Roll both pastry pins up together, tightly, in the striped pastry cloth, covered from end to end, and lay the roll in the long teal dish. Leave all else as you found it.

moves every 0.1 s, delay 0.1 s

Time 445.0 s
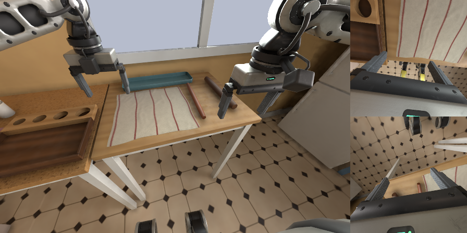C544 R545558313500600500401500485110e612515287 L444557337500600500599500515110e398519283

hold
B499500496
B498500487
B496500474
R501500500 L501500500 B493500461
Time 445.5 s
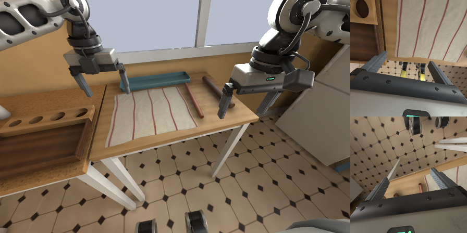C544 R545558313500600500401500485110e612515287 L444557337500600500599500515110e399519283

B491500449
R501500499 L501499500 B490501440
B489501434
L501500500 B488501429
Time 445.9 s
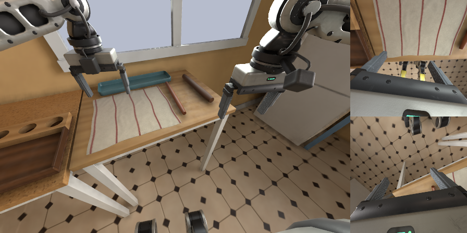C544 R546558313500600500401500485110e612515287 L445557337500600500599500515110e399519284

B487501426
B487501427
B488501430
R500500500 B489500435
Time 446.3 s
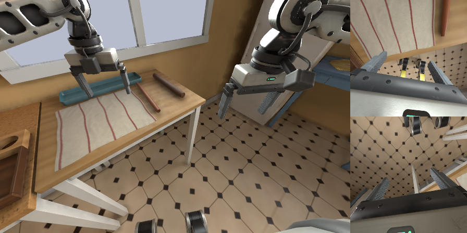C544 R546558313500600500401500485110e612515287 L445557337500600500599500515110e399519284

B490500442
B492500451
L499500500 B494501462
B496501475
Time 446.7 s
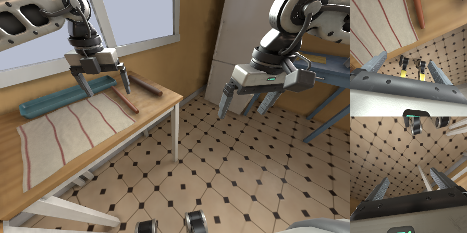C544 R546558313500600500401500485110e612515287 L445557337500600500599500515110e399519284

R499500500 L498500500 B498500488
R498500501 B504500496
R499500501 B516500498
B531500495
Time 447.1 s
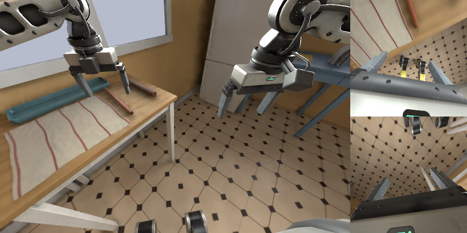C543 R545558313500600500401500485110e612515288 L444557337500600500599500515110e398519284

B544499492
B553499490
B558499489
B558500489
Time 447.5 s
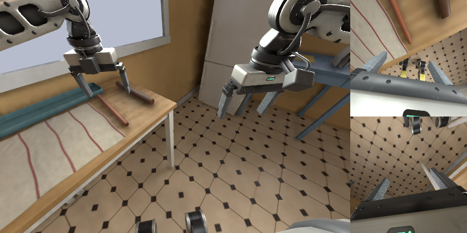C544 R545558313500600500401500485110e612515287 L444557337500600500599500515110e398519284

B555500490
L500500499 B548500491
B538499493
B525499496
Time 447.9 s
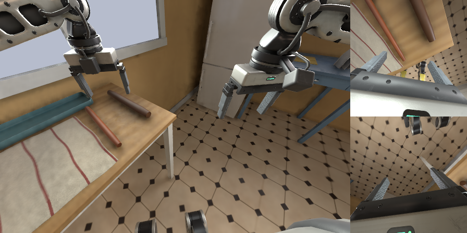C544 R546558313500600500401500485110e612515286 L444557336500600500599500515110e399519283

B510500499
B500500505
B498500514
B499500526
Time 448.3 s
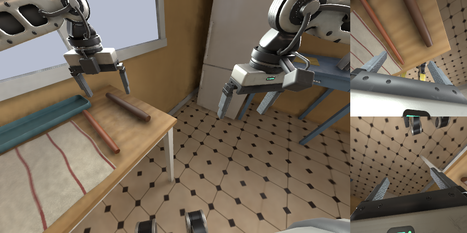C543 R545558313500600500401500485110e612515287 L444557337500600500599500515110e398519284

R499500501 L499501501 B500500538
B500500548
R499500500 L499500499 B499500556
B499500563
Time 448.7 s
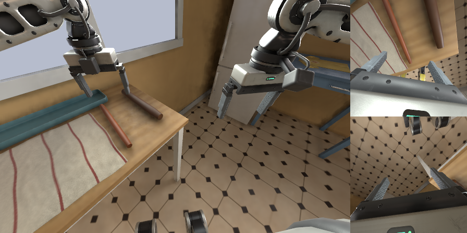C544 R545558313500600500401500485110e611515287 L444557336500600500599500515110e398519283

B499500569
L499500500 B499500574
B498500576
B498500576
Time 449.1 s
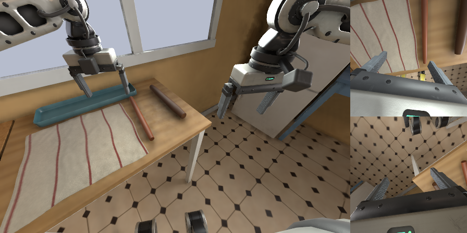C544 R545558313500600500401500485110e611515287 L444557336500600500599500515110e398519283

B498500575
B499500573
B499500568
B499500562
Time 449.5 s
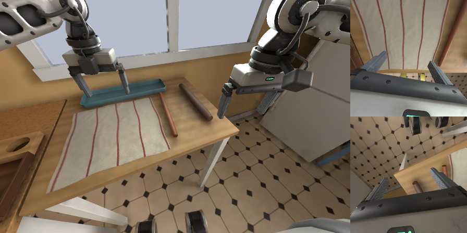C544 R545558313500600500401500485110e612515287 L444557336500600500599500515110e398519283

B499500554
B499500545
L501500500 B499500535
B499500524
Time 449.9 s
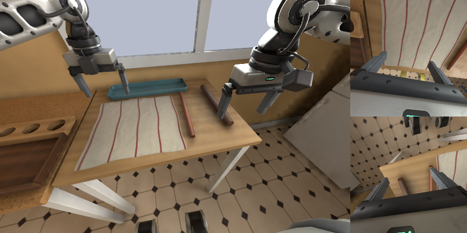C544 R545558313500600500401500485110e612515287 L444557336500600500599500515110e398519283

B500500512
R501500500 L501500501
R501500500 L501500501
hold
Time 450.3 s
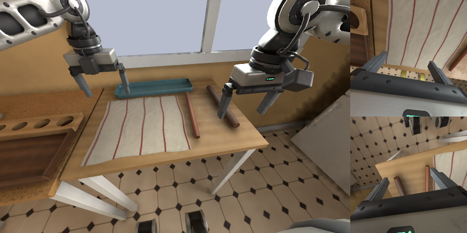C544 R545558313500600500401500485110e612515287 L444557337500600500599500515110e398519283

hold
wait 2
R500502500 L500501500
R500506500e500506500 L500506500e500506500
R500512500e500513500 L500513500e500513500
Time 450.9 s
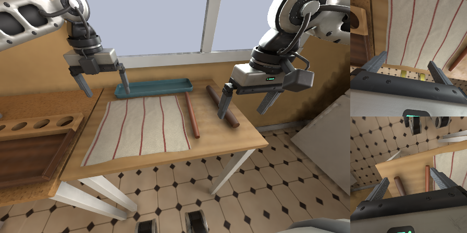C544 R545559313500600500401500485110e612516287 L444557337500600500599500515110e398520283

R500518500e500518500 L500519500e500519500
R500523500e500521500 L500523500e499521500
R500525500e501522500 L500524500e499522500
R500522500e500520500 L500522500e499521500
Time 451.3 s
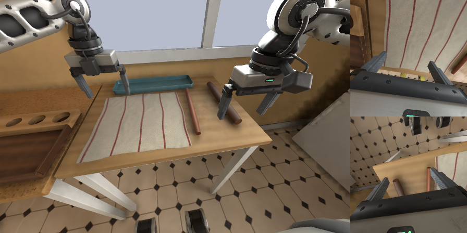C544 R545560313500600500401500485110e612517287 L444559336500600500599500515110e398521283

R500518500e500518500 L500518500e500519500
R500518500e500518500 L499518500e500518500
R500518500e500518500 L500518500e500518500
R500518500e500518500 L500518500e500518500
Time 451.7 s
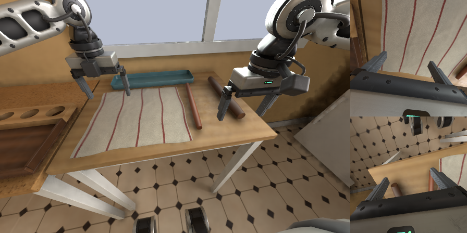C544 R545560313500600500401500485110e612517287 L444559336500600500599500515110e398521283

R500518500e500519500 L500518500e500518500
R500519500e500519500 L500519500e500519500
R500518500e500519500 L500518500e500518500
R500518500e500519500 L500519500e500518500
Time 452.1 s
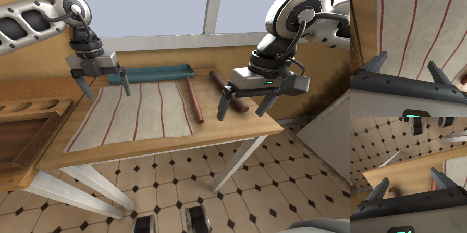C544 R545560313500600500401500485110e612517287 L444559336500600500599500515110e398521283

R500519500e500519500 L500519500e500519500
R500519500e500519500 L500519500e500519500
R500518500e500519500 L500518500e500519500
R500516500e500518500 L500516500e501518500
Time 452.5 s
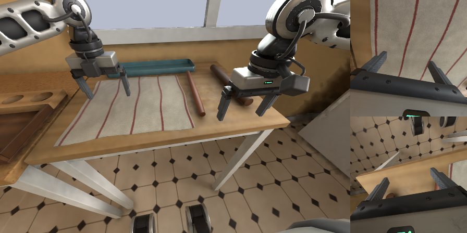C544 R545560313500600500401500485110e612517287 L444559336500600500599500515110e398521283

R500511500e499514500 L500511500e501514500
hold
hold
hold
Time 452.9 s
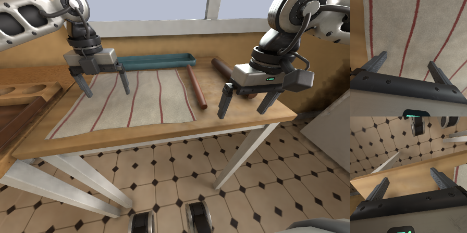C544 R545558313500600500401500485110e612515287 L444557336500600500599500515110e398519283

hold
hold
R497499505499509500460 L497498492500489500460
R494497510498521500460 L494496482500476500460
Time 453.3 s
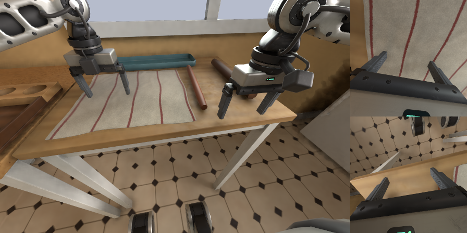C544 R545558314500600499400500490096e611515288 L444557335500600500598500522095e397519283

R490495515496533500460 L490493473500463500460
R488494520495542501483 L488491466500454500460
R486493522496546502500e485490511 L488491462500450500500
R485493522496547502500e487489508 L488491461500449500500
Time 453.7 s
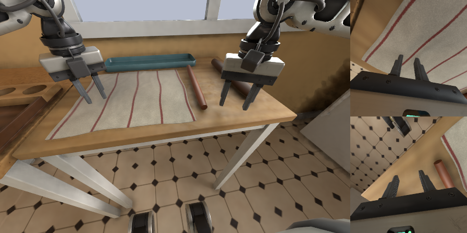C544 R540555322496600494412500548053e605512293 L439553321500600501565500576030e388518273

R485493523497547503500e488491508 L487491462499449500500e480493471
R485493524497547504500e490493506 L487491463499450499500e482493471
R485493524498547505500e491494505 L490493470500459499500e486496475
R485493525499547505500e492494504 L493495478499470500500
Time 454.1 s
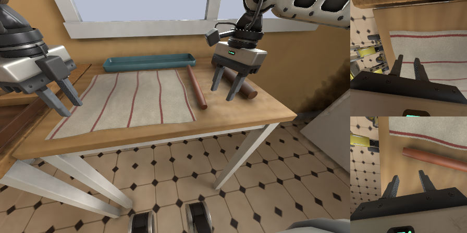C544 R533552332486599495466500594053e600508296 L434550306500600501499499600030e381515261

R485493525500547505500e492492503 L496497488499484500500
R485493526501547505500e491491503
R486492526502547505500e490490503
R487492526502547505500e489489503
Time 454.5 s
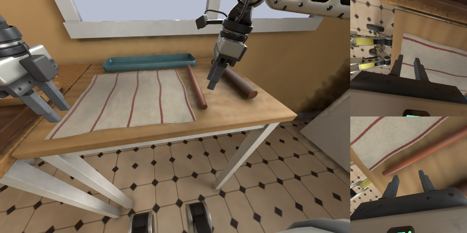C544 R527549344480598508536500593053e596504298 L433549302500600500485500599030e379515258

R487493526503547505500e485486503
R488493527504547504500
R489493526505547503500
R490493525505546502500
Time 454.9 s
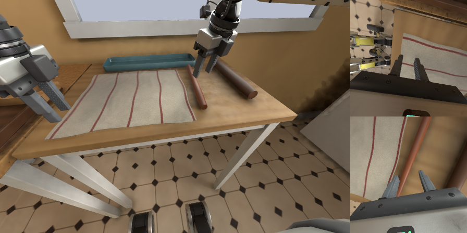C544 R521546355486595526588500547053e588498300 L433549303500600500485500599030e379515259

R492494520504537502500
R494495514503526501500
R498498507502513500500
R499500502501504500500
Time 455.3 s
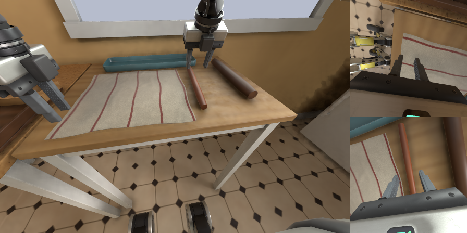C544 R519544362498594534600500507053e579494301 L433549303500600500485500599030e380515259

hold
hold
R500506499
R501513499
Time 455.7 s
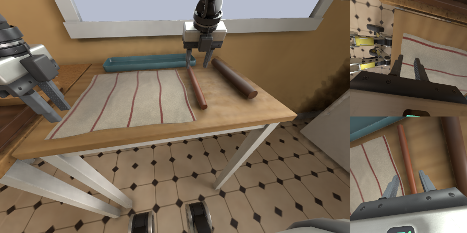C544 R519545362498594535600500507053e579494302 L433549303500600500485500599030e380515259

R501521500
R500526500e501506503
R501527500e501506503
R500523500
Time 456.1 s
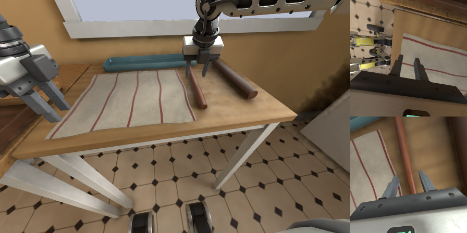C544 R519555362498594534600500507053e580496303 L433549303500600500485500599030e380515259

R500516500
R500509500
hold
hold
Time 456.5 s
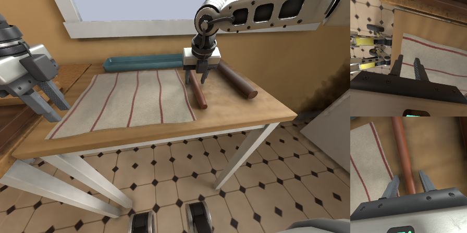C544 R519560362498594534600500507053e580498304 L433549303500600500485500599030e379515259

R500500500500500500460
R500500500500500500460
R500500500500500500460
R500500500500500500490
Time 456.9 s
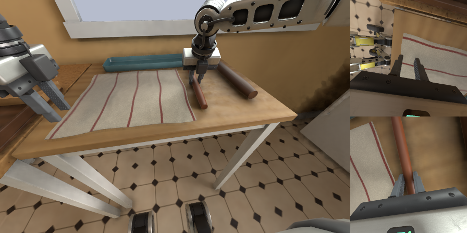C544 R519560362498594534600500507024e580498304 L433549303500600500485500599030e379515259

R500500500500500500490
R500500500500500500490
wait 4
R500489500
R498478499500499500500
R490468497500492500500
R479466494500482500500
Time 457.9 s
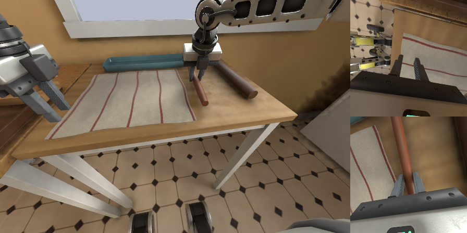C544 R518553361497594534600500509024e579496303 L433549303500600500485500599030e379515259

R460476487500468500500
R444490481500455500500
R438498479500450500500e475509514
R438500478500449500500e469511515
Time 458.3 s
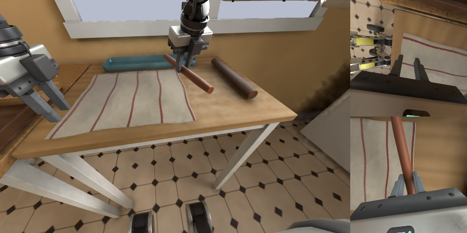C544 R499545355480594527580500560024e571497306 L433549303500600500485500599030e380515259

R438502477500448500500e462515515
R440504477500449501500e456518514
R446513479500453501500
R455523482500460501500
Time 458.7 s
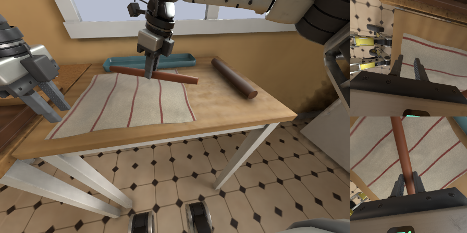C544 R472546345467594505515500599024e553505312 L433549303500600500485500599030e380515259

R473528489500476501500
R490526496501491500500
R499518500501498500500
R500509500
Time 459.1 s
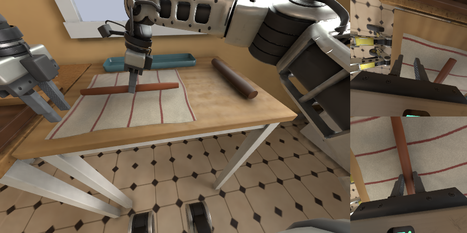C544 R462558341467594495485500599024e546512314 L433549303500600500485500599030e379515259

hold
hold
hold
R500500500
R500500500500500500510
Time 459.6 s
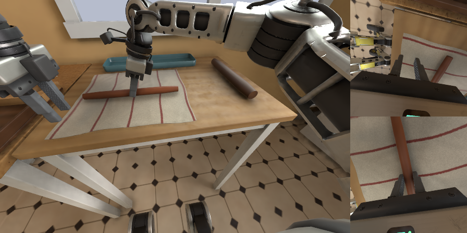C544 R462559341466594495485500599024e546513315 L433549303500600500485500599030e379515259

hold
hold
hold
R500499500
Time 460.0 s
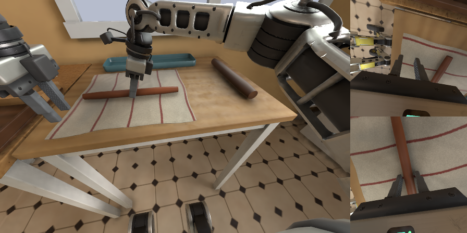C544 R462559341466594495485500599034e546513315 L433549303500600500485500599030e379515259

R500492500
R501482500
R505472502500502500500
R512467504500506500500
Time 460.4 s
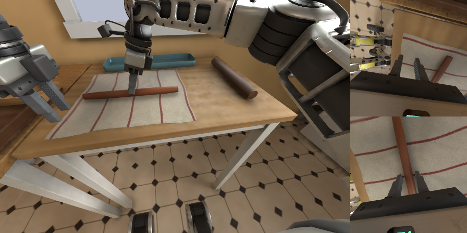C544 R463552341466594495486500599034e546509314 L433549303500600500485500599030e379515259

R529475511500514500500
R544487517500521500500
R553495521500525500500e547490494
R555498521500526500500e546492491
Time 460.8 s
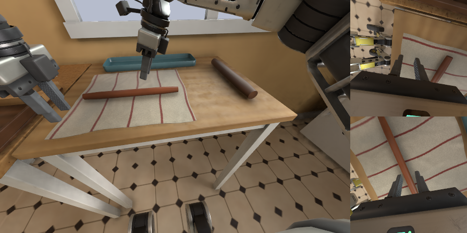C544 R480545348466594505515500599034e562504312 L433549303500600500485500599030e379515258

R556499520500527500500e543495489
R556500521499527500500e539497488
R556499521499526500500
R556499520500526499500
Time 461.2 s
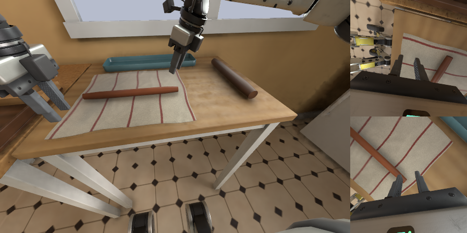C544 R505544357470594518553501585034e580503306 L433549303500600500485500599030e379515259

R557499520500526499500
R557500520500526500533
R557499521500527500500
R557499520500527499500
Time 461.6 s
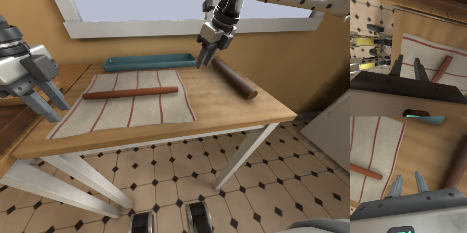C544 R530544366480594528582501557034e592504301 L433549303500600500485500599030e379515259

R557499520500526499500e515499489
R555500519500525499500e512499490
R544499515500520500500e508500494
R531499510500514500500
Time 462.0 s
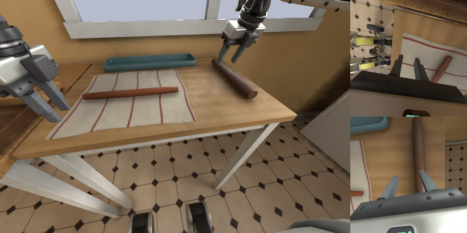C544 R553544374491594533597501524067e597504297 L433549303500600500485500599030e379515259

R516500505500508499500
hold
hold
hold
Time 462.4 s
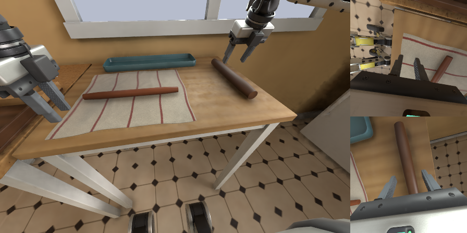C544 R557544375494594533599500517067e598504296 L433549303500600500485500599030e379515259

R499505500
R499512500
R500521500
R500526500
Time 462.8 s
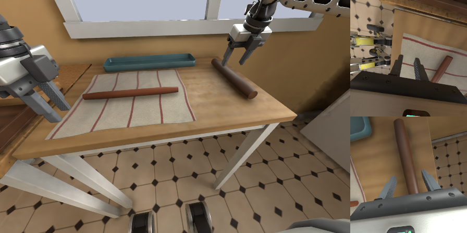C544 R557549375494594533599500517067e598506297 L433549303500600500485500599030e379515259

R500526500
R499523499
R500515499
R500508500
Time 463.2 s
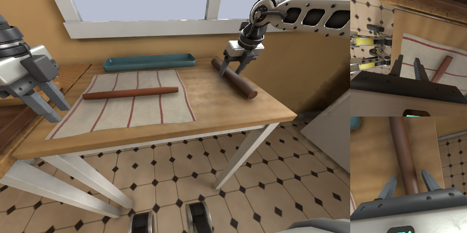C544 R557558375495594533599500517067e600510297 L433549303500600500485500599030e379515258

hold
R500501500
R500500500500501500460
R500500500500501500460
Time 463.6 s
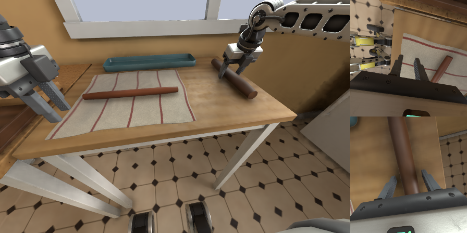C544 R557559375495594533599500516046e600510297 L433549303500600500485500599030e379515259

R500500500500500500460
R500500500500500500490
R500500500500500500490
R500500500500500500490
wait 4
R500490500
R498479500500499500500
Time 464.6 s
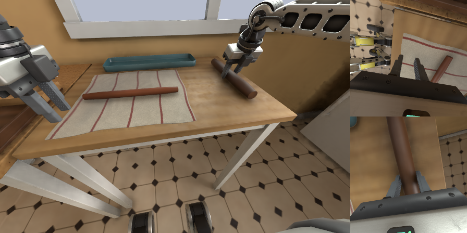C544 R557558375495594533599500516039e600510297 L433549303500600500485500599030e379515258

R490468499501496500500
R480464496501491500500
R462473492500483500500e485487505
R446488489500475500500e480491510
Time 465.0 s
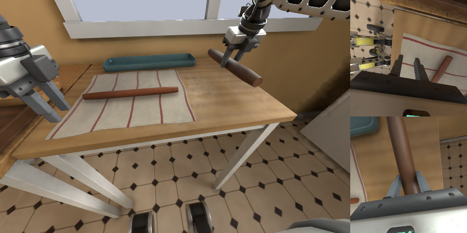C544 R548545373490594532595500530039e595505298 L433549303500600500485500599030e379515259

R438497487500472500500e477496514
R437499487500472500500e475499515
R436499487500471501500e471499516
R437500486500471501500e468501516
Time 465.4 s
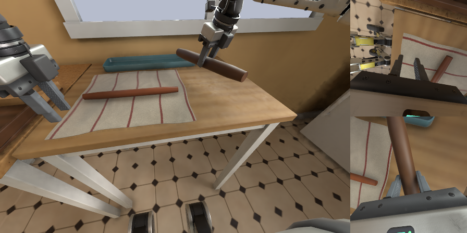C544 R520545368477594525573500568039e584503305 L433549303500600500485500599030e379515259

R438500486500472500500e464502515
R438500486500472500500e459503514
R438500486500472501500e455504513
R438500486500472501500e451506510
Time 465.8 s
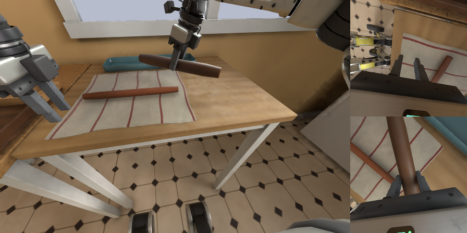C544 R492545362469594512537500593039e566505311 L433549303500600500485500599030e380515259

R438501485501471500500e446507507
R440504485501472500500e442510503
R447513487500475501500e446514500
R457523490500480501500
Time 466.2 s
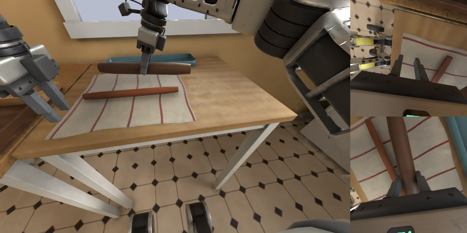C544 R466548355466594498496500600039e541509313 L433549303500600500485500599030e380515259

R474526495500488501500
R491525498501496500500
R500516500
R501507500500500500500
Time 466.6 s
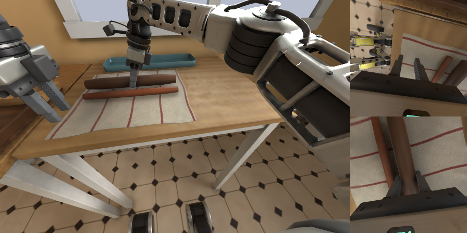C544 R459558354466594495485500599039e535515313 L433549303500600500485500599030e379515258

R500502500
hold
hold
R500500500500500500510
R500500500500500500508
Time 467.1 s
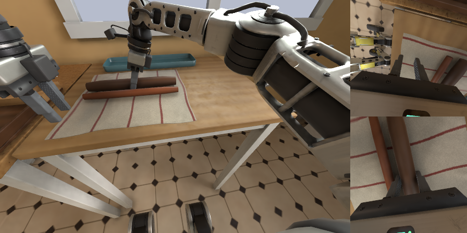C544 R459559354466594495485500599039e535516313 L433549303500600500485500599030e379515259

hold
hold
R501499500
R501492500
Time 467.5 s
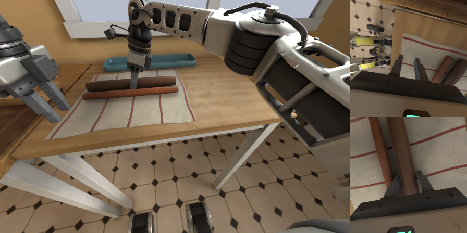C544 R460559354466594495485500599047e535516313 L433549303500600500485500599030e379515259

R501483500
R503474496500500499500
R509470491500500498500
R521478481501500495500
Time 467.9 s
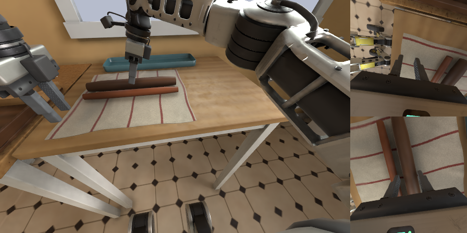C544 R462548352468594495485500599047e536510312 L433549303500600500485500599030e380515259

R532491470501500493500
R539500463501500491500
R542503461501500490483
R542505460501500490500e539484492
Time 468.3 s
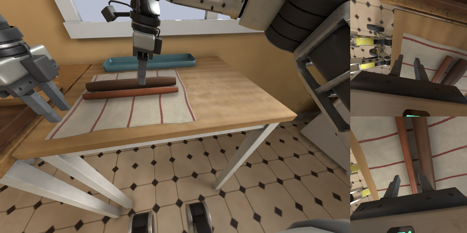C544 R477547337480598497485499599030e555503312 L433549303500600500485500599030e379515259

R543505460501500490500
R543504460501500489500
R541504461501500489500
R533504468500500492500
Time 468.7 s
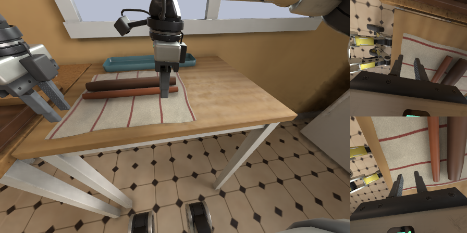C544 R496548320494600500485499599030e569497307 L433549303500600500485500599030e379515259

R524503478500500494500
R513501488
hold
hold
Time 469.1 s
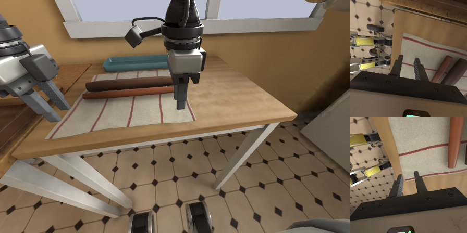C544 R502549313499600501485499599030e574496305 L433549303500600500485500599030e379515259

hold
R500506500 L500505500
R500512500 L500511500
R500518500 L500518500
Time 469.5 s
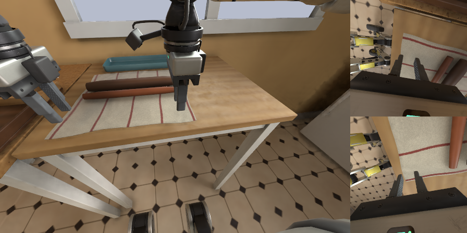C544 R502551313500600500485500599030e574497306 L433551303500600500485500599030e379516258

R500522500 L500523500
R500522500 L500522500
R500517500 L500517500
R500511500 L500511500
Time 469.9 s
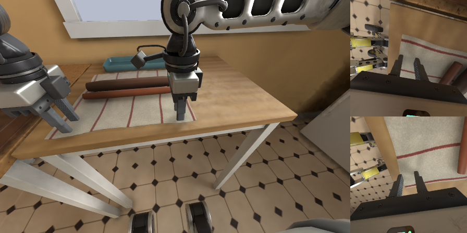C544 R502560313500600500485500599030e574501308 L433560303500600500485500599030e378520258

R500506500e499499500 L500506500
L500502500
R500503500
hold
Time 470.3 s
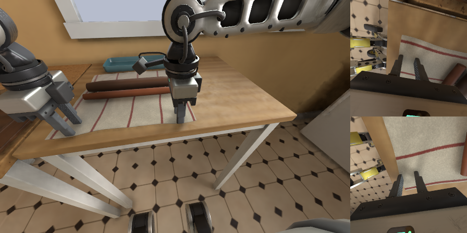C544 R502561313500600500485500599030e574501308 L433561303500600500485500599030e378520258

R500503500500500500492 L500502500500500500492
hold
R500503500500500500492 L500502500500500500492
hold
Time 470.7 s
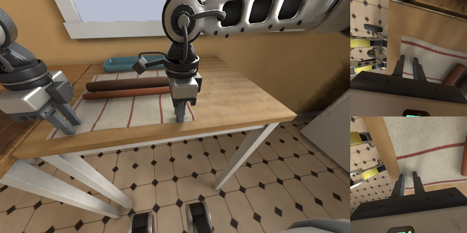C544 R502561313499600500485500599015e574501308 L433561303500600500485500599015e378520258

R500503501500500499494 L500502500500500500494
hold
R500503501500500500497 L499502501499500500497
hold
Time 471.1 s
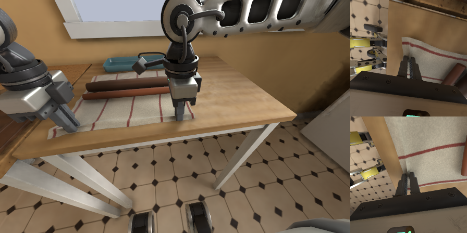C544 R502561313500600500485500599003e574501308 L433561303500600500485500599002e378520258

R500503500500500500497 L500502500500500500497
hold
hold
hold
R501499497499500500500 L500499496498500500500
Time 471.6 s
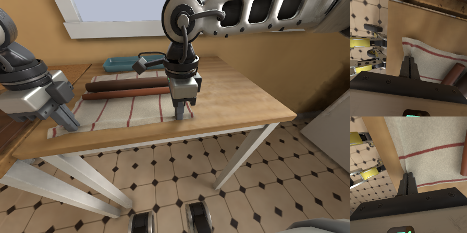C544 R502561313500600500485500599002e574501308 L433561303500600500485500599002e378520258

R501497492497500499500 L501496492
R502496486496500499500 L502496486497500500500
R503497481496500499500 L502497481495500500500
R504499476495500499500 L503499476494500499500
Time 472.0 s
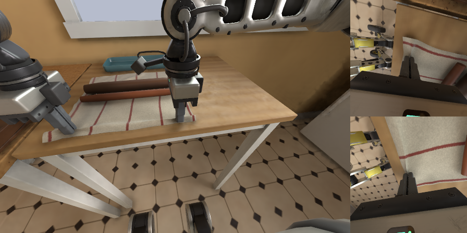C544 R503560308501600495485505599002e574500307 L434560297500600495485505599002e377520257

R504500474493500499500 L504500473493500499500
R504499475493500499500 L504500474493500499500
R504499478494500499500 L504499478494500499500
R503500482495500499500 L503499483495500499500
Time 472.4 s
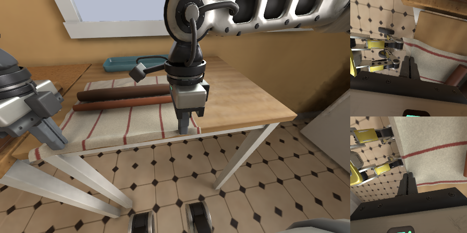C544 R505560297502599486485514598002e575501307 L436560286502599486485514598002e376520254

R502501487496500499500 L502500488496500499500e499497496
R501500494 L501501493
L500500498499500500500
R500500500
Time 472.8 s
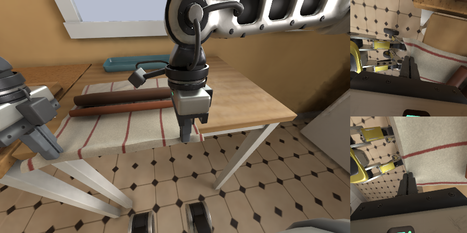C544 R505560294503599483485517597002e575501307 L436560283503598483485517597002e376520253

L500500500
hold
R500496503 L499496503501500500500
R498483511503500501500e501491495 L498483512503500501500
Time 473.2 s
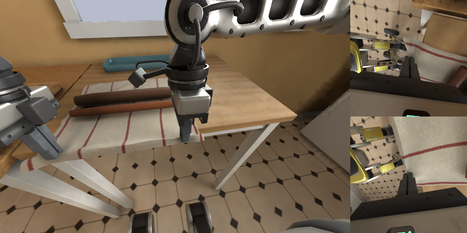C544 R505559294503599483485517597002e575501307 L436559283503599483485517597002e376520253

R497473520505500501500e500487493 L497473520505500501500
R497472526505500501500e497489494 L496472526505500501500
R495476531506500500500 L495476531506500501500
R494479537507500501500 L495479536507500501500e509488512
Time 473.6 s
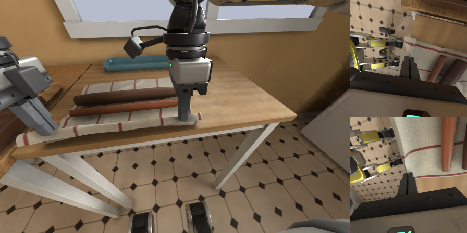C544 R503548305501600491485509598002e574496305 L434548294502600491485509598002e379515257

R493482541507500501500 L494482541507500501500e511483511
R493487545506500501500 L493487545506500501500e513486514
R493493547504500500500 L492493546504500501500e515486516
R493500547502500500500 L492500548e516489518
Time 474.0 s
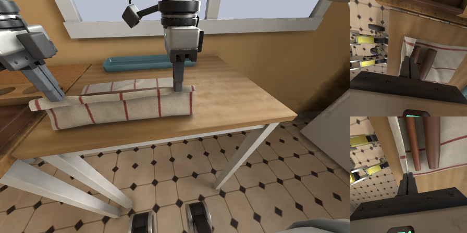C544 R500541324500600499485501599002e569496306 L431542313500600498484502599002e385508264

R493506546 L493506547
R493512544 L493512544
R494517538501500500500 L494517538
R496525528 L496525528
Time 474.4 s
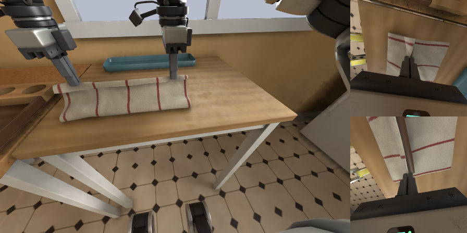C544 R497546343500600499485501599002e560501310 L428546332500600499485501599002e392508273

R497530519 L497531519
R498529512 L498529512
R499522507500500500514 L499522507501500500514
R500511503 L500511503
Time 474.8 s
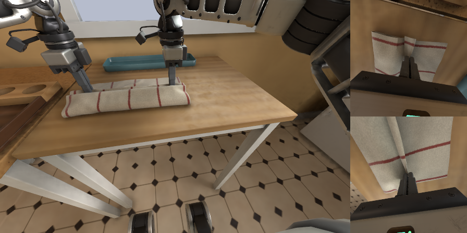C544 R497557349500600499485501599013e558507313 L427557338500600499485501599016e393513276

hold
L500500500
R500497500 L500497500
R500488500 L500488500
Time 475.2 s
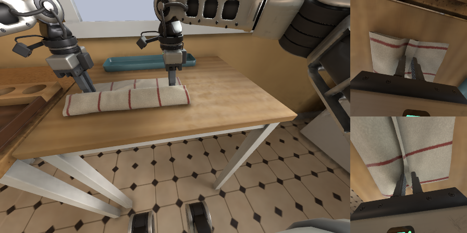C544 R497558349500600499485501599016e558507313 L427558339500600500484500599016e392514276

R499476500503500501500 L500476500502500501500
R498465499509500502500 L501464500508500502500
R497459498516500504500e513474487 L502460500515500504500e495480485
R495465497523500506500e521473484 L503465499523499506500
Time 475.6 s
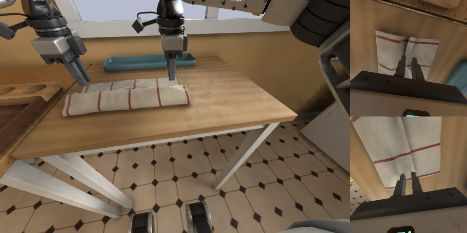C544 R496544349497599513485487598016e561499309 L428544339497599512485488598016e392507273

R494476497529499507540 L505476499528499507540
R494487498532499507540 L504487499530499508540
R494493497532499508540 L504493499531499508540
R493495495531498508540 L504495499531498507540
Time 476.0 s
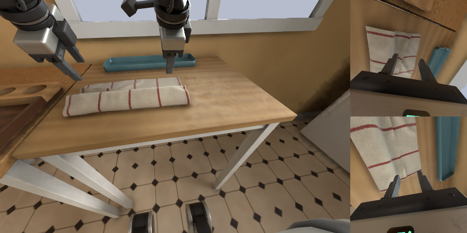C544 R493537348486582556488442581056e571492303 L429537338485583554487444582067e385507262

R493495494531497507540 L505496498530498507540
R494494494531497506525 L505495497530498507515
R494493494532497507500 L505494496530498506500
R494492493532497507500 L505493496530498506500
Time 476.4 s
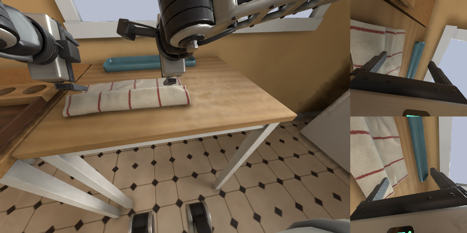C544 R491534345476544586493411544110e573490301 L432534337476548584493412548110e380511258

R494492492530497506500 L505492496529498506500e502508507
R495493493524498504500 L505493496524498504500
R496495495517499503500e484501505 L503495497516498502500
R498498498508499502500 L501497498508499502500
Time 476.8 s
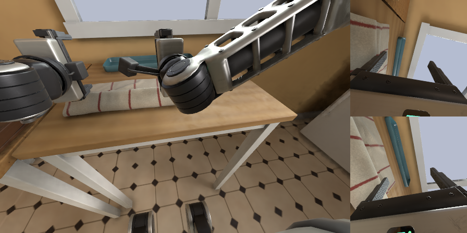C544 R488531342471509595498400509110e566491304 L434532335471515595497401514110e381514261

hold
L500500500500500500500
hold
R500502500 L500502500
R500509499 L500509499
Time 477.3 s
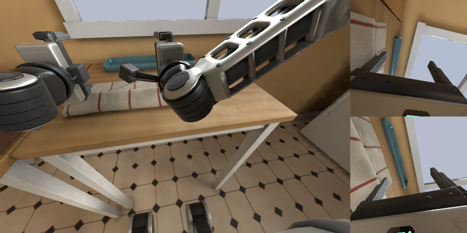C544 R488531342471507595499400507110e565492304 L434531335471512595498401512110e381514262

R500513501 L500514500e502500503
R499510506 L499511506e504493503
R498504513 L499504513e505489503
R497503522 L497503522e506489504
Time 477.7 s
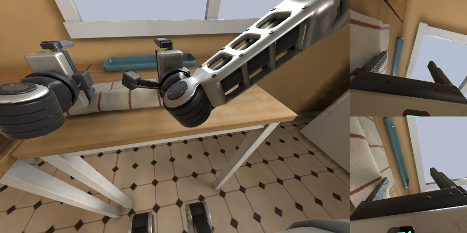C544 R488535344471507595499400507109e564494306 L433535337471512595498401512109e383513263

R496503528 L496504528e507491506
R495504531 L495504531e508491507
R495504531 L495505531e510491508
R496505531 L495505531e510492509
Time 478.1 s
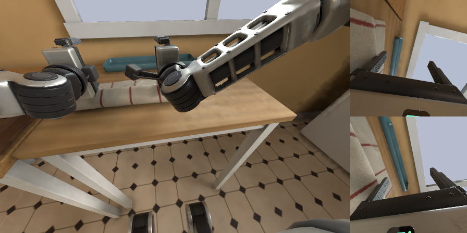C544 R486535356471507596499400507109e565496307 L432535348471512595498401512109e386508266

R496505532 L495505531e510494510
R495505532500500499500e494505504 L495505531e510497512
R496504528e492502502 L496505529e509500511
R497504521e493500501 L497504522e507501509
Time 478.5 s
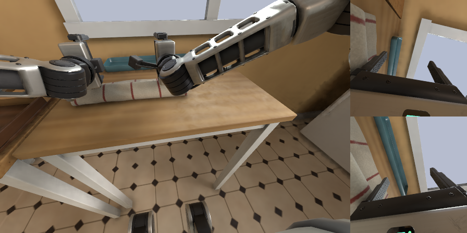C544 R484535369471507596499400507109e563498309 L429536362471512595498401512109e390506270

R498503514e495499500 L498502513
R500497504e499496498 L500496504
R502492493e503492495 L501491493
R504490476e506489493 L504488476
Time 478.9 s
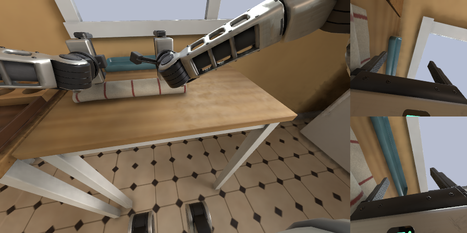C544 R484534373471507595499400507110e562496307 L429535366471513595498401513110e391505270

R505492464e506488492 L505491465
R505496466e504490493 L505494467
R504499476 L504497476
R502500488 L502499488
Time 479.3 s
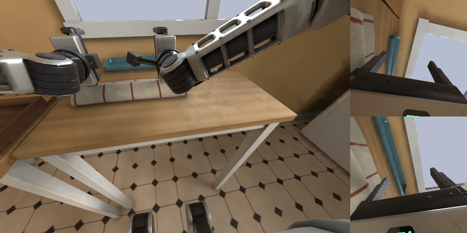C544 R486532360471507595499400507110e564492304 L431532353471512595498401512110e387503264

hold
hold
R501501492 L501502492
R502504485 L502504485
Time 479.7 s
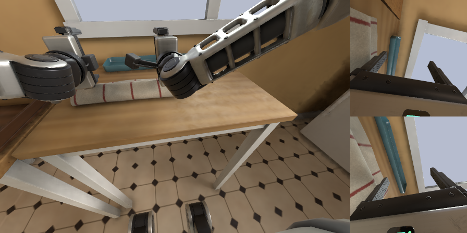C544 R486531357471507596499400507110e564491304 L431531350471512595498401512110e387503264

R502507489 L502507488
R500510497 L501510496
R499509504 L500509504
R499504510 L498505511
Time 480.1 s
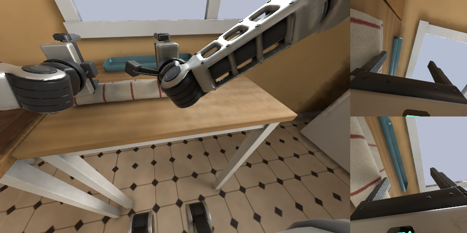C544 R486534354471507595499400506109e563493305 L432535346471512595498401512110e387505264

R497504519 L497504519e505499507
R496504526 L496504525e506499508
R496504528 L495504528e508501510
R496505528 L495505529
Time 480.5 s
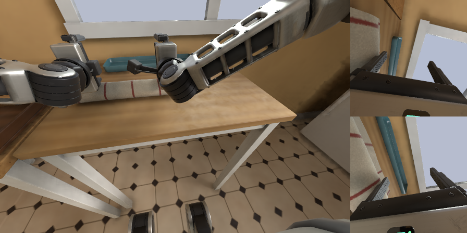C544 R485534363471506596499400506109e563495307 L431535355471512595498401511109e389505268

R496505528e495506504 L496506529
R496505529e494505504 L496505528
R496504529e493506504 L496505528
R496504528e491505503 L496505528
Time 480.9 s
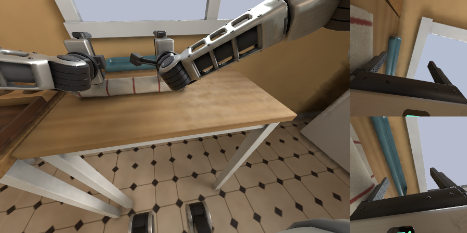C544 R483535375471506596499400506109e560497309 L429536367471512595498401512109e392506273

R496504528e489504503 L496504528
R496504527e489504503 L496503527
R497503522e491504503 L497503522
R498502514e494503502 L498502514
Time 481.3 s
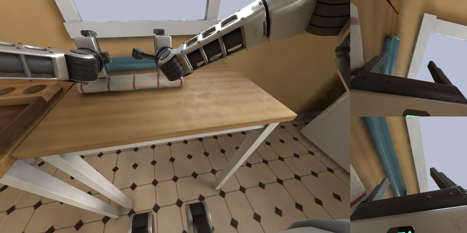C544 R481535386471507596499400507109e556499309 L427536379471513595498401512110e396507277

R499497504e498498499 L499496505
R501491494e503492496 L501490495
R504489477e508487492 L504487477
R506492463e511484490 L506490462
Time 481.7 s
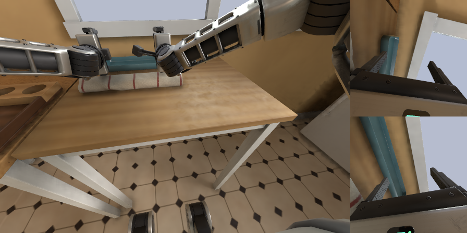C544 R482533386471507596499400507110e557496307 L427534379471512595498401512110e395505275

R506496462e510487491 L505494463
R505498471e507491494 L504497472
R502500485 L502500485
R501500496 L500500495
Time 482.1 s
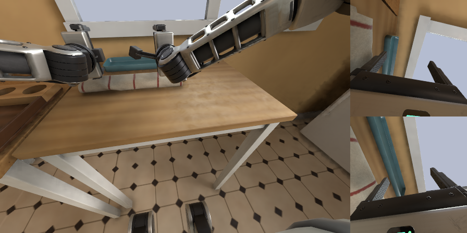C544 R484531371471507595499400507110e560491305 L429532364471512595498401512110e391504269

hold
R500500500
R500501500 L501501500
R500506499 L501506499
R500511499 L500511498
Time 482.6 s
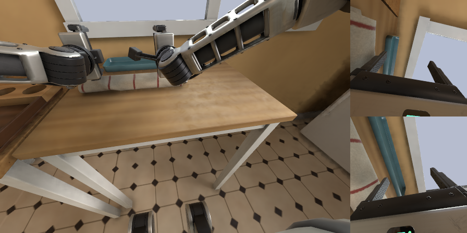C544 R484532371471507595499400507110e560492305 L429532364471512595498401512110e391504270

R499510503 L499510503
R498505510 L498505510
R497502519 L497502519
R496502526e494506504 L496502526
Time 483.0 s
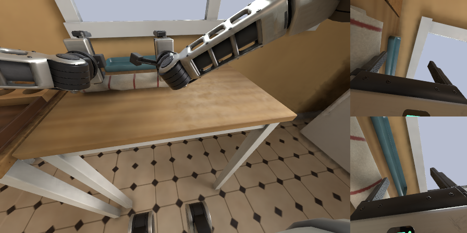C544 R483535374471506596499400506109e559495307 L429535367471512595498401512109e392506272

R496503529e492507504 L496503529
R496503529 L496504529
R496504529 L496504529e512503513
R495504529 L496504529e512503513
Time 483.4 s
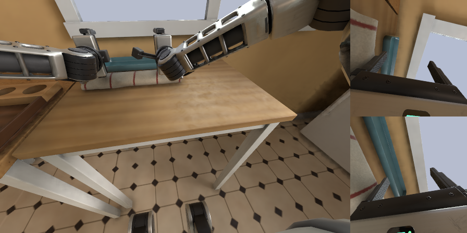C544 R482534386471507596499400507109e556498309 L427535379471512595498401512109e396507277

R495504529 L496503529e513505514
R495504530 L496504530e513507514
R495504529 L496504529e514507514
R496503527 L495503528
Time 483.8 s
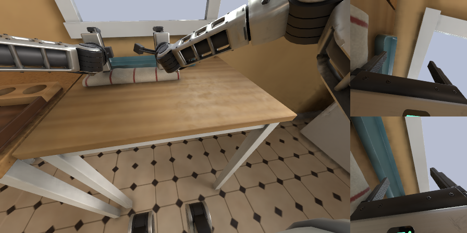C544 R479535399471507596499400507109e550503312 L425536392471512595498401512110e402510283

R497503521 L496503522
R498502515 L498501514
R499495507500500500500 L499494506
R502488499498500500500 L500487499499500499500
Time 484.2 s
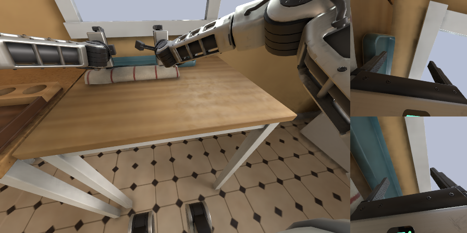C544 R478535407471508595499400507110e547506313 L424536400471513595498401513110e406511286

R512482485491501499500e518477491 L501481484492500497500
R524484472483502497500e532469486 L502483469484501494500
R532493461477502496500e540470483 L503492457479501492500
R536504454473502495500e542476482 L504503450475501490500
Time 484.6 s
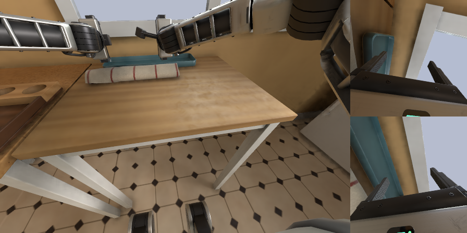C544 R486529399474525593496403525110e560495307 L424530391473530592492404528110e401500278

R538508451471503494500e538480480 L505508447473500490500
R538508449470503493500 L506508446473500490500
R538508448469502493500 L506508445473499490500
R538508448469501493500 L505507444472498490500e492492483
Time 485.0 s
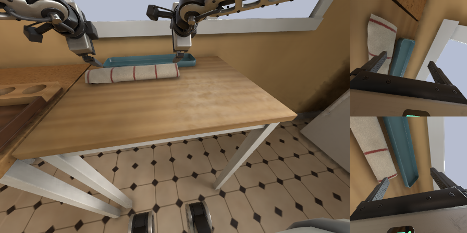C544 R502532377481564574491423564110e576488298 L426532367481566573479425562110e395494267

R539507447470502493500 L505505444472498490500e494493486
R539505446470502493500 L505505444473497490478e494496488
R539501446470501492500 L505510443473496491500e494499491
R538497448471501492500 L505514445474496492500e494502493
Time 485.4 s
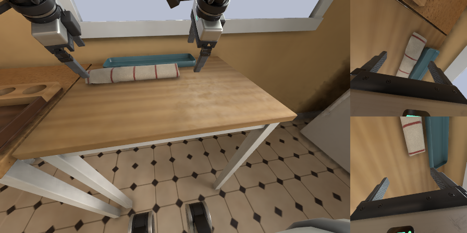C544 R519534354490591540486459590110e586487293 L429535343491591540467459585089e392492261

R531494458476501494500 L504514456478497493500e494504495
R522494471483501495500 L502511469484497495500
R512496485490500497500 L501507484491498498500
L500503494
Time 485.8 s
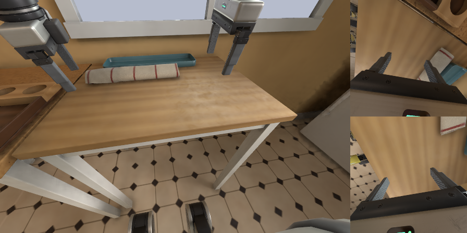C544 R531532338498599510485490598110e590487290 L430540326498599513461487591088e390494260

hold
hold
B501500499
B509500492
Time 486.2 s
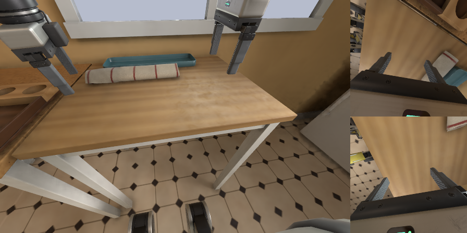C544 R531532338499600508484492598110e589487291 L430540325498599512461488591088e390494260

B522500479
B537499465
R501502501 L501501502 B548498454
R501501500500501500500 B554497449
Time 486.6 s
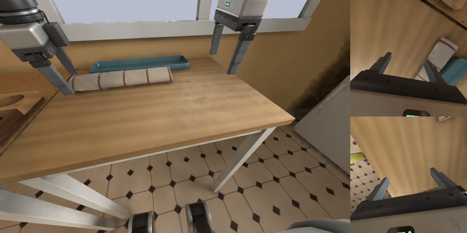C544 R531532337499600508484491598110e590488291 L430540325498599512461488591088e390494260

B554497450
B549498455
R500500500 L500500500 B538499464
B524499477
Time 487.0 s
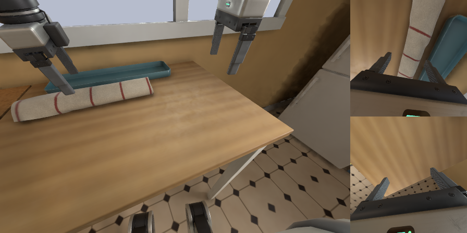C544 R531532337499600508485492599110e590487290 L431541325498599512461489591088e390494259

B509500491
R499499499 L499499498
hold
hold
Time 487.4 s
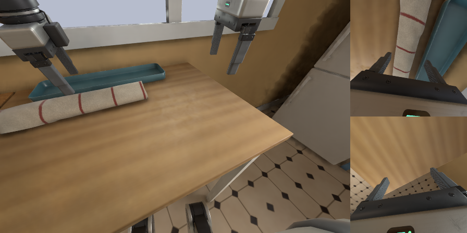C544 R531532338499600509485491599110e589487291 L430540325498599512461488591088e390494260

hold
R500500500500499500500
hold
hold
L498505499499499501506
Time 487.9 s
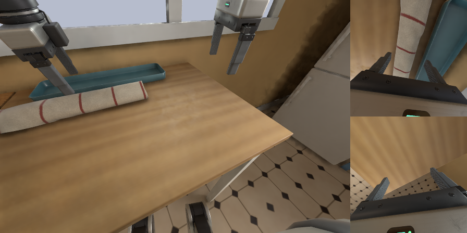C544 R531532338499600509484491598110e589488291 L430540325498599512461488591088e390494260

L496512499499499503500
L496520499500499502500
L496524498500499501500
L497525499500499500500
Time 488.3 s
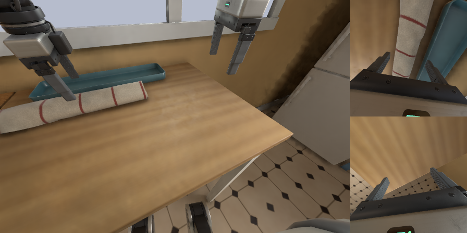C544 R531532338499600509484491598110e589488291 L429547324495599511460488591094e389496260

L499525500
L500522500
L500518500
L500511500
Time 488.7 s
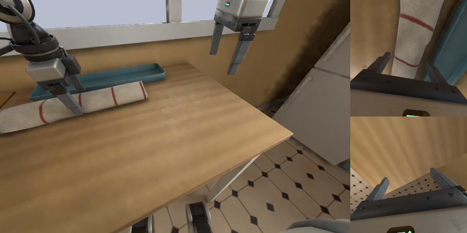C544 R531532338499600509484491598110e589488291 L428557324495599511459488591094e387500261

L500506500
L500503500
hold
hold
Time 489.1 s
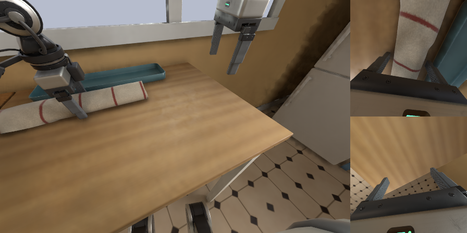C544 R531532338499600509484491598110e589488290 L428560324495599511459488591094e387501261

L500499500500500500492
hold
hold
L500500500500500500492
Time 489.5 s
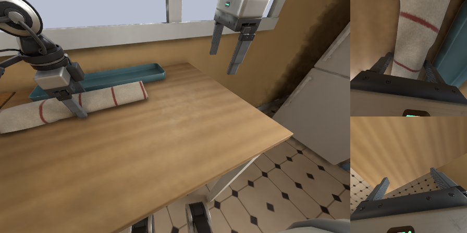C544 R531532338499600509484491598110e589488291 L428559324495599511459488591086e387501261

hold
L500500500500500500492
hold
L500500500500500500492
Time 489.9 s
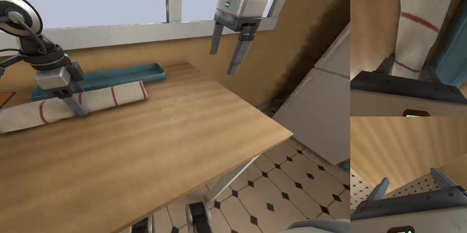C544 R531532338499600509484491598110e589488290 L428559324495599511459488591070e387501261

hold
hold
hold
L500501500500500500492
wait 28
L500495500e503494499
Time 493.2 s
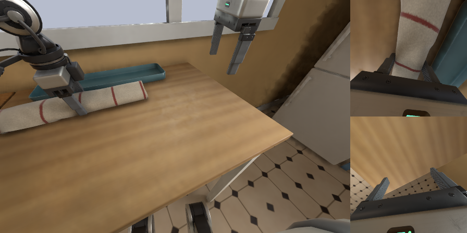C544 R531532338499600509484491598110e589488291 L428559324496599511459488591067e387501261

L500487500
L501476502
L500469506
L501472517
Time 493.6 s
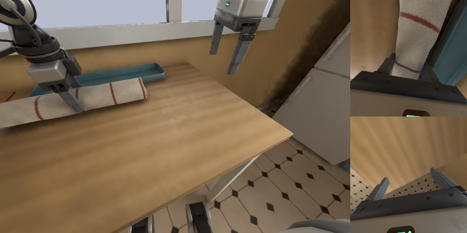C544 R531532338499600508484491598110e589487290 L428552325496599511459488591067e389497261

L501480529
L501491537
L501498541
L501500543
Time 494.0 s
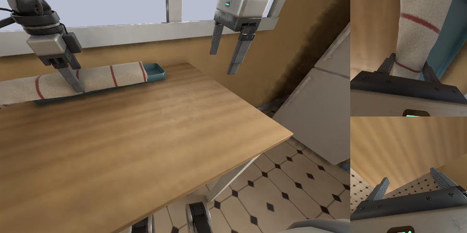C544 R531532338499600509484491598110e589487290 L429546338495599510459489591067e397496271

L501500543
L500500543501499500500
L500500542
L501499533
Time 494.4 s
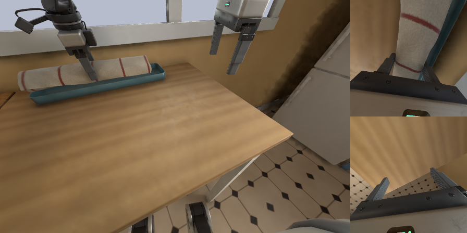C544 R531532338499600509484491598110e589487290 L429546357496599510459489590067e411501285

L500499523
L499498512
hold
hold
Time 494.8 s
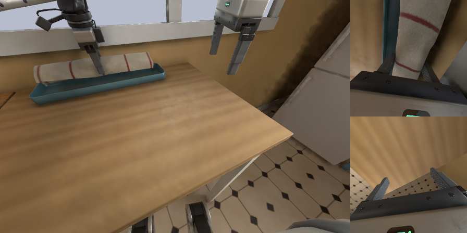C544 R531532338499600509484491598110e589487290 L429547366495599511459488590067e418504289

hold
hold
hold
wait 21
L500504499
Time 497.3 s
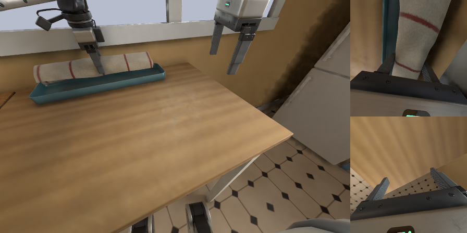C544 R531532338499600508484491598110e589488290 L429547366495599511459488590067e418504289

L500510499
L500516500
L501519500e495503499
L501517497
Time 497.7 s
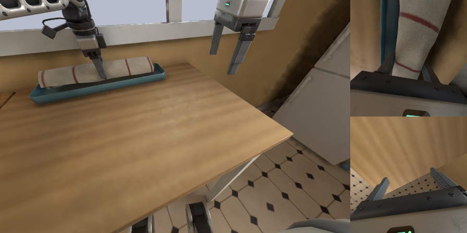C544 R531532338499600508484491598110e589488290 L429554365495599511459488590067e416505289

L501512496
L501507497
L501504498
hold
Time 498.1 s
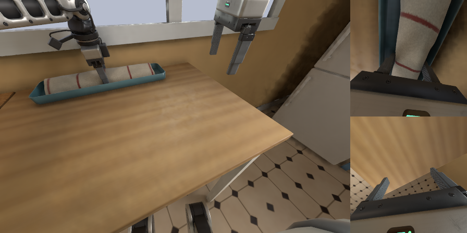C544 R531532338499600508484491598110e589488290 L430558364495599511458488590067e413506288

L501500499
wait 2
L500500500500500500512
L500501500
hold
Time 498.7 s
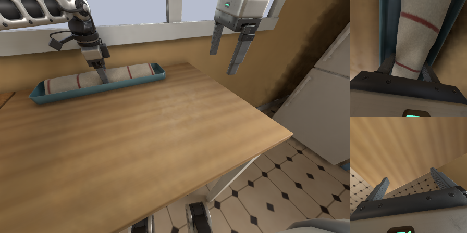C544 R531532338499600509484491598110e589488290 L430558364496599511458488590079e413506288

hold
hold
L500496499
L500489499
L501478498
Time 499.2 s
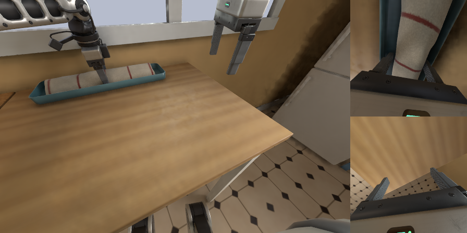C544 R531532338499600509484491598110e589488290 L430557364495599511458488590079e413505288

L502470497500500500531
L502466493
L501465489
L501471477
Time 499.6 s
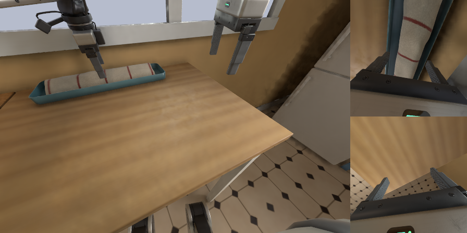C544 R531532338499600508484491598110e589488290 L430544361495599511458488590110e415499286

L502479463
L501485453e469481466
L501489450e470484464
L501491449
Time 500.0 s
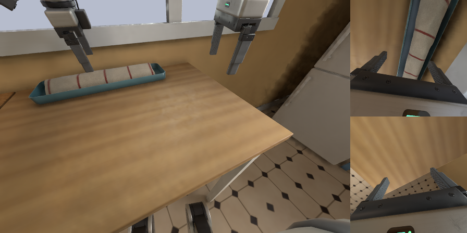C544 R531532338499600508484491598110e589488291 L431535345495599512458487590110e402491272

L501491449499500500500
L501492456
L501495468
L501498481
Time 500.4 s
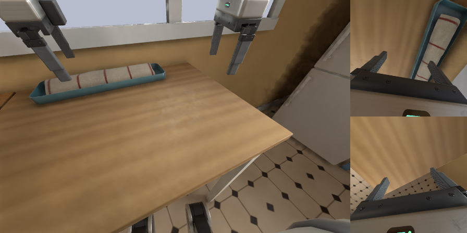C544 R531532338499600508484491598110e589488291 L431531325495599512459487590110e393490260

hold
hold
L500500500
hold
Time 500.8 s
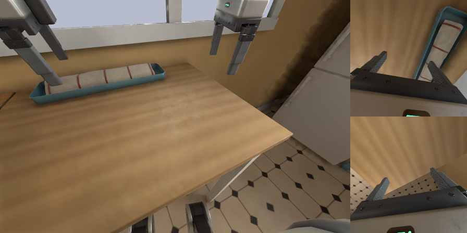C544 R531532338499600508484491598110e589488291 L432531322495599511458488590110e392490258

hold
hold
hold
hold
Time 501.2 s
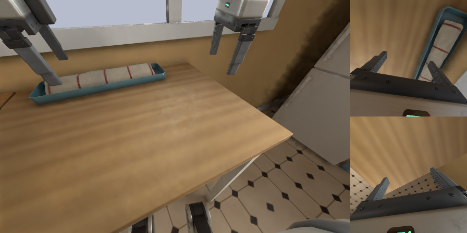C544 R531532338499600509484491598110e589488291 L432531322495599511458488590110e392490258

hold
hold
hold
hold
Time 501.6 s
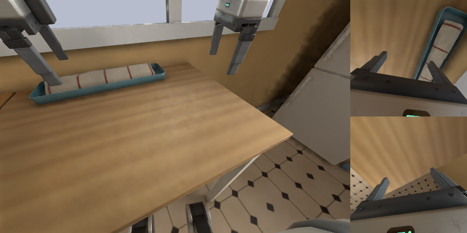C544 R531532338499600509484491598110e589488291 L432531322495599511458488590110e392490258

done
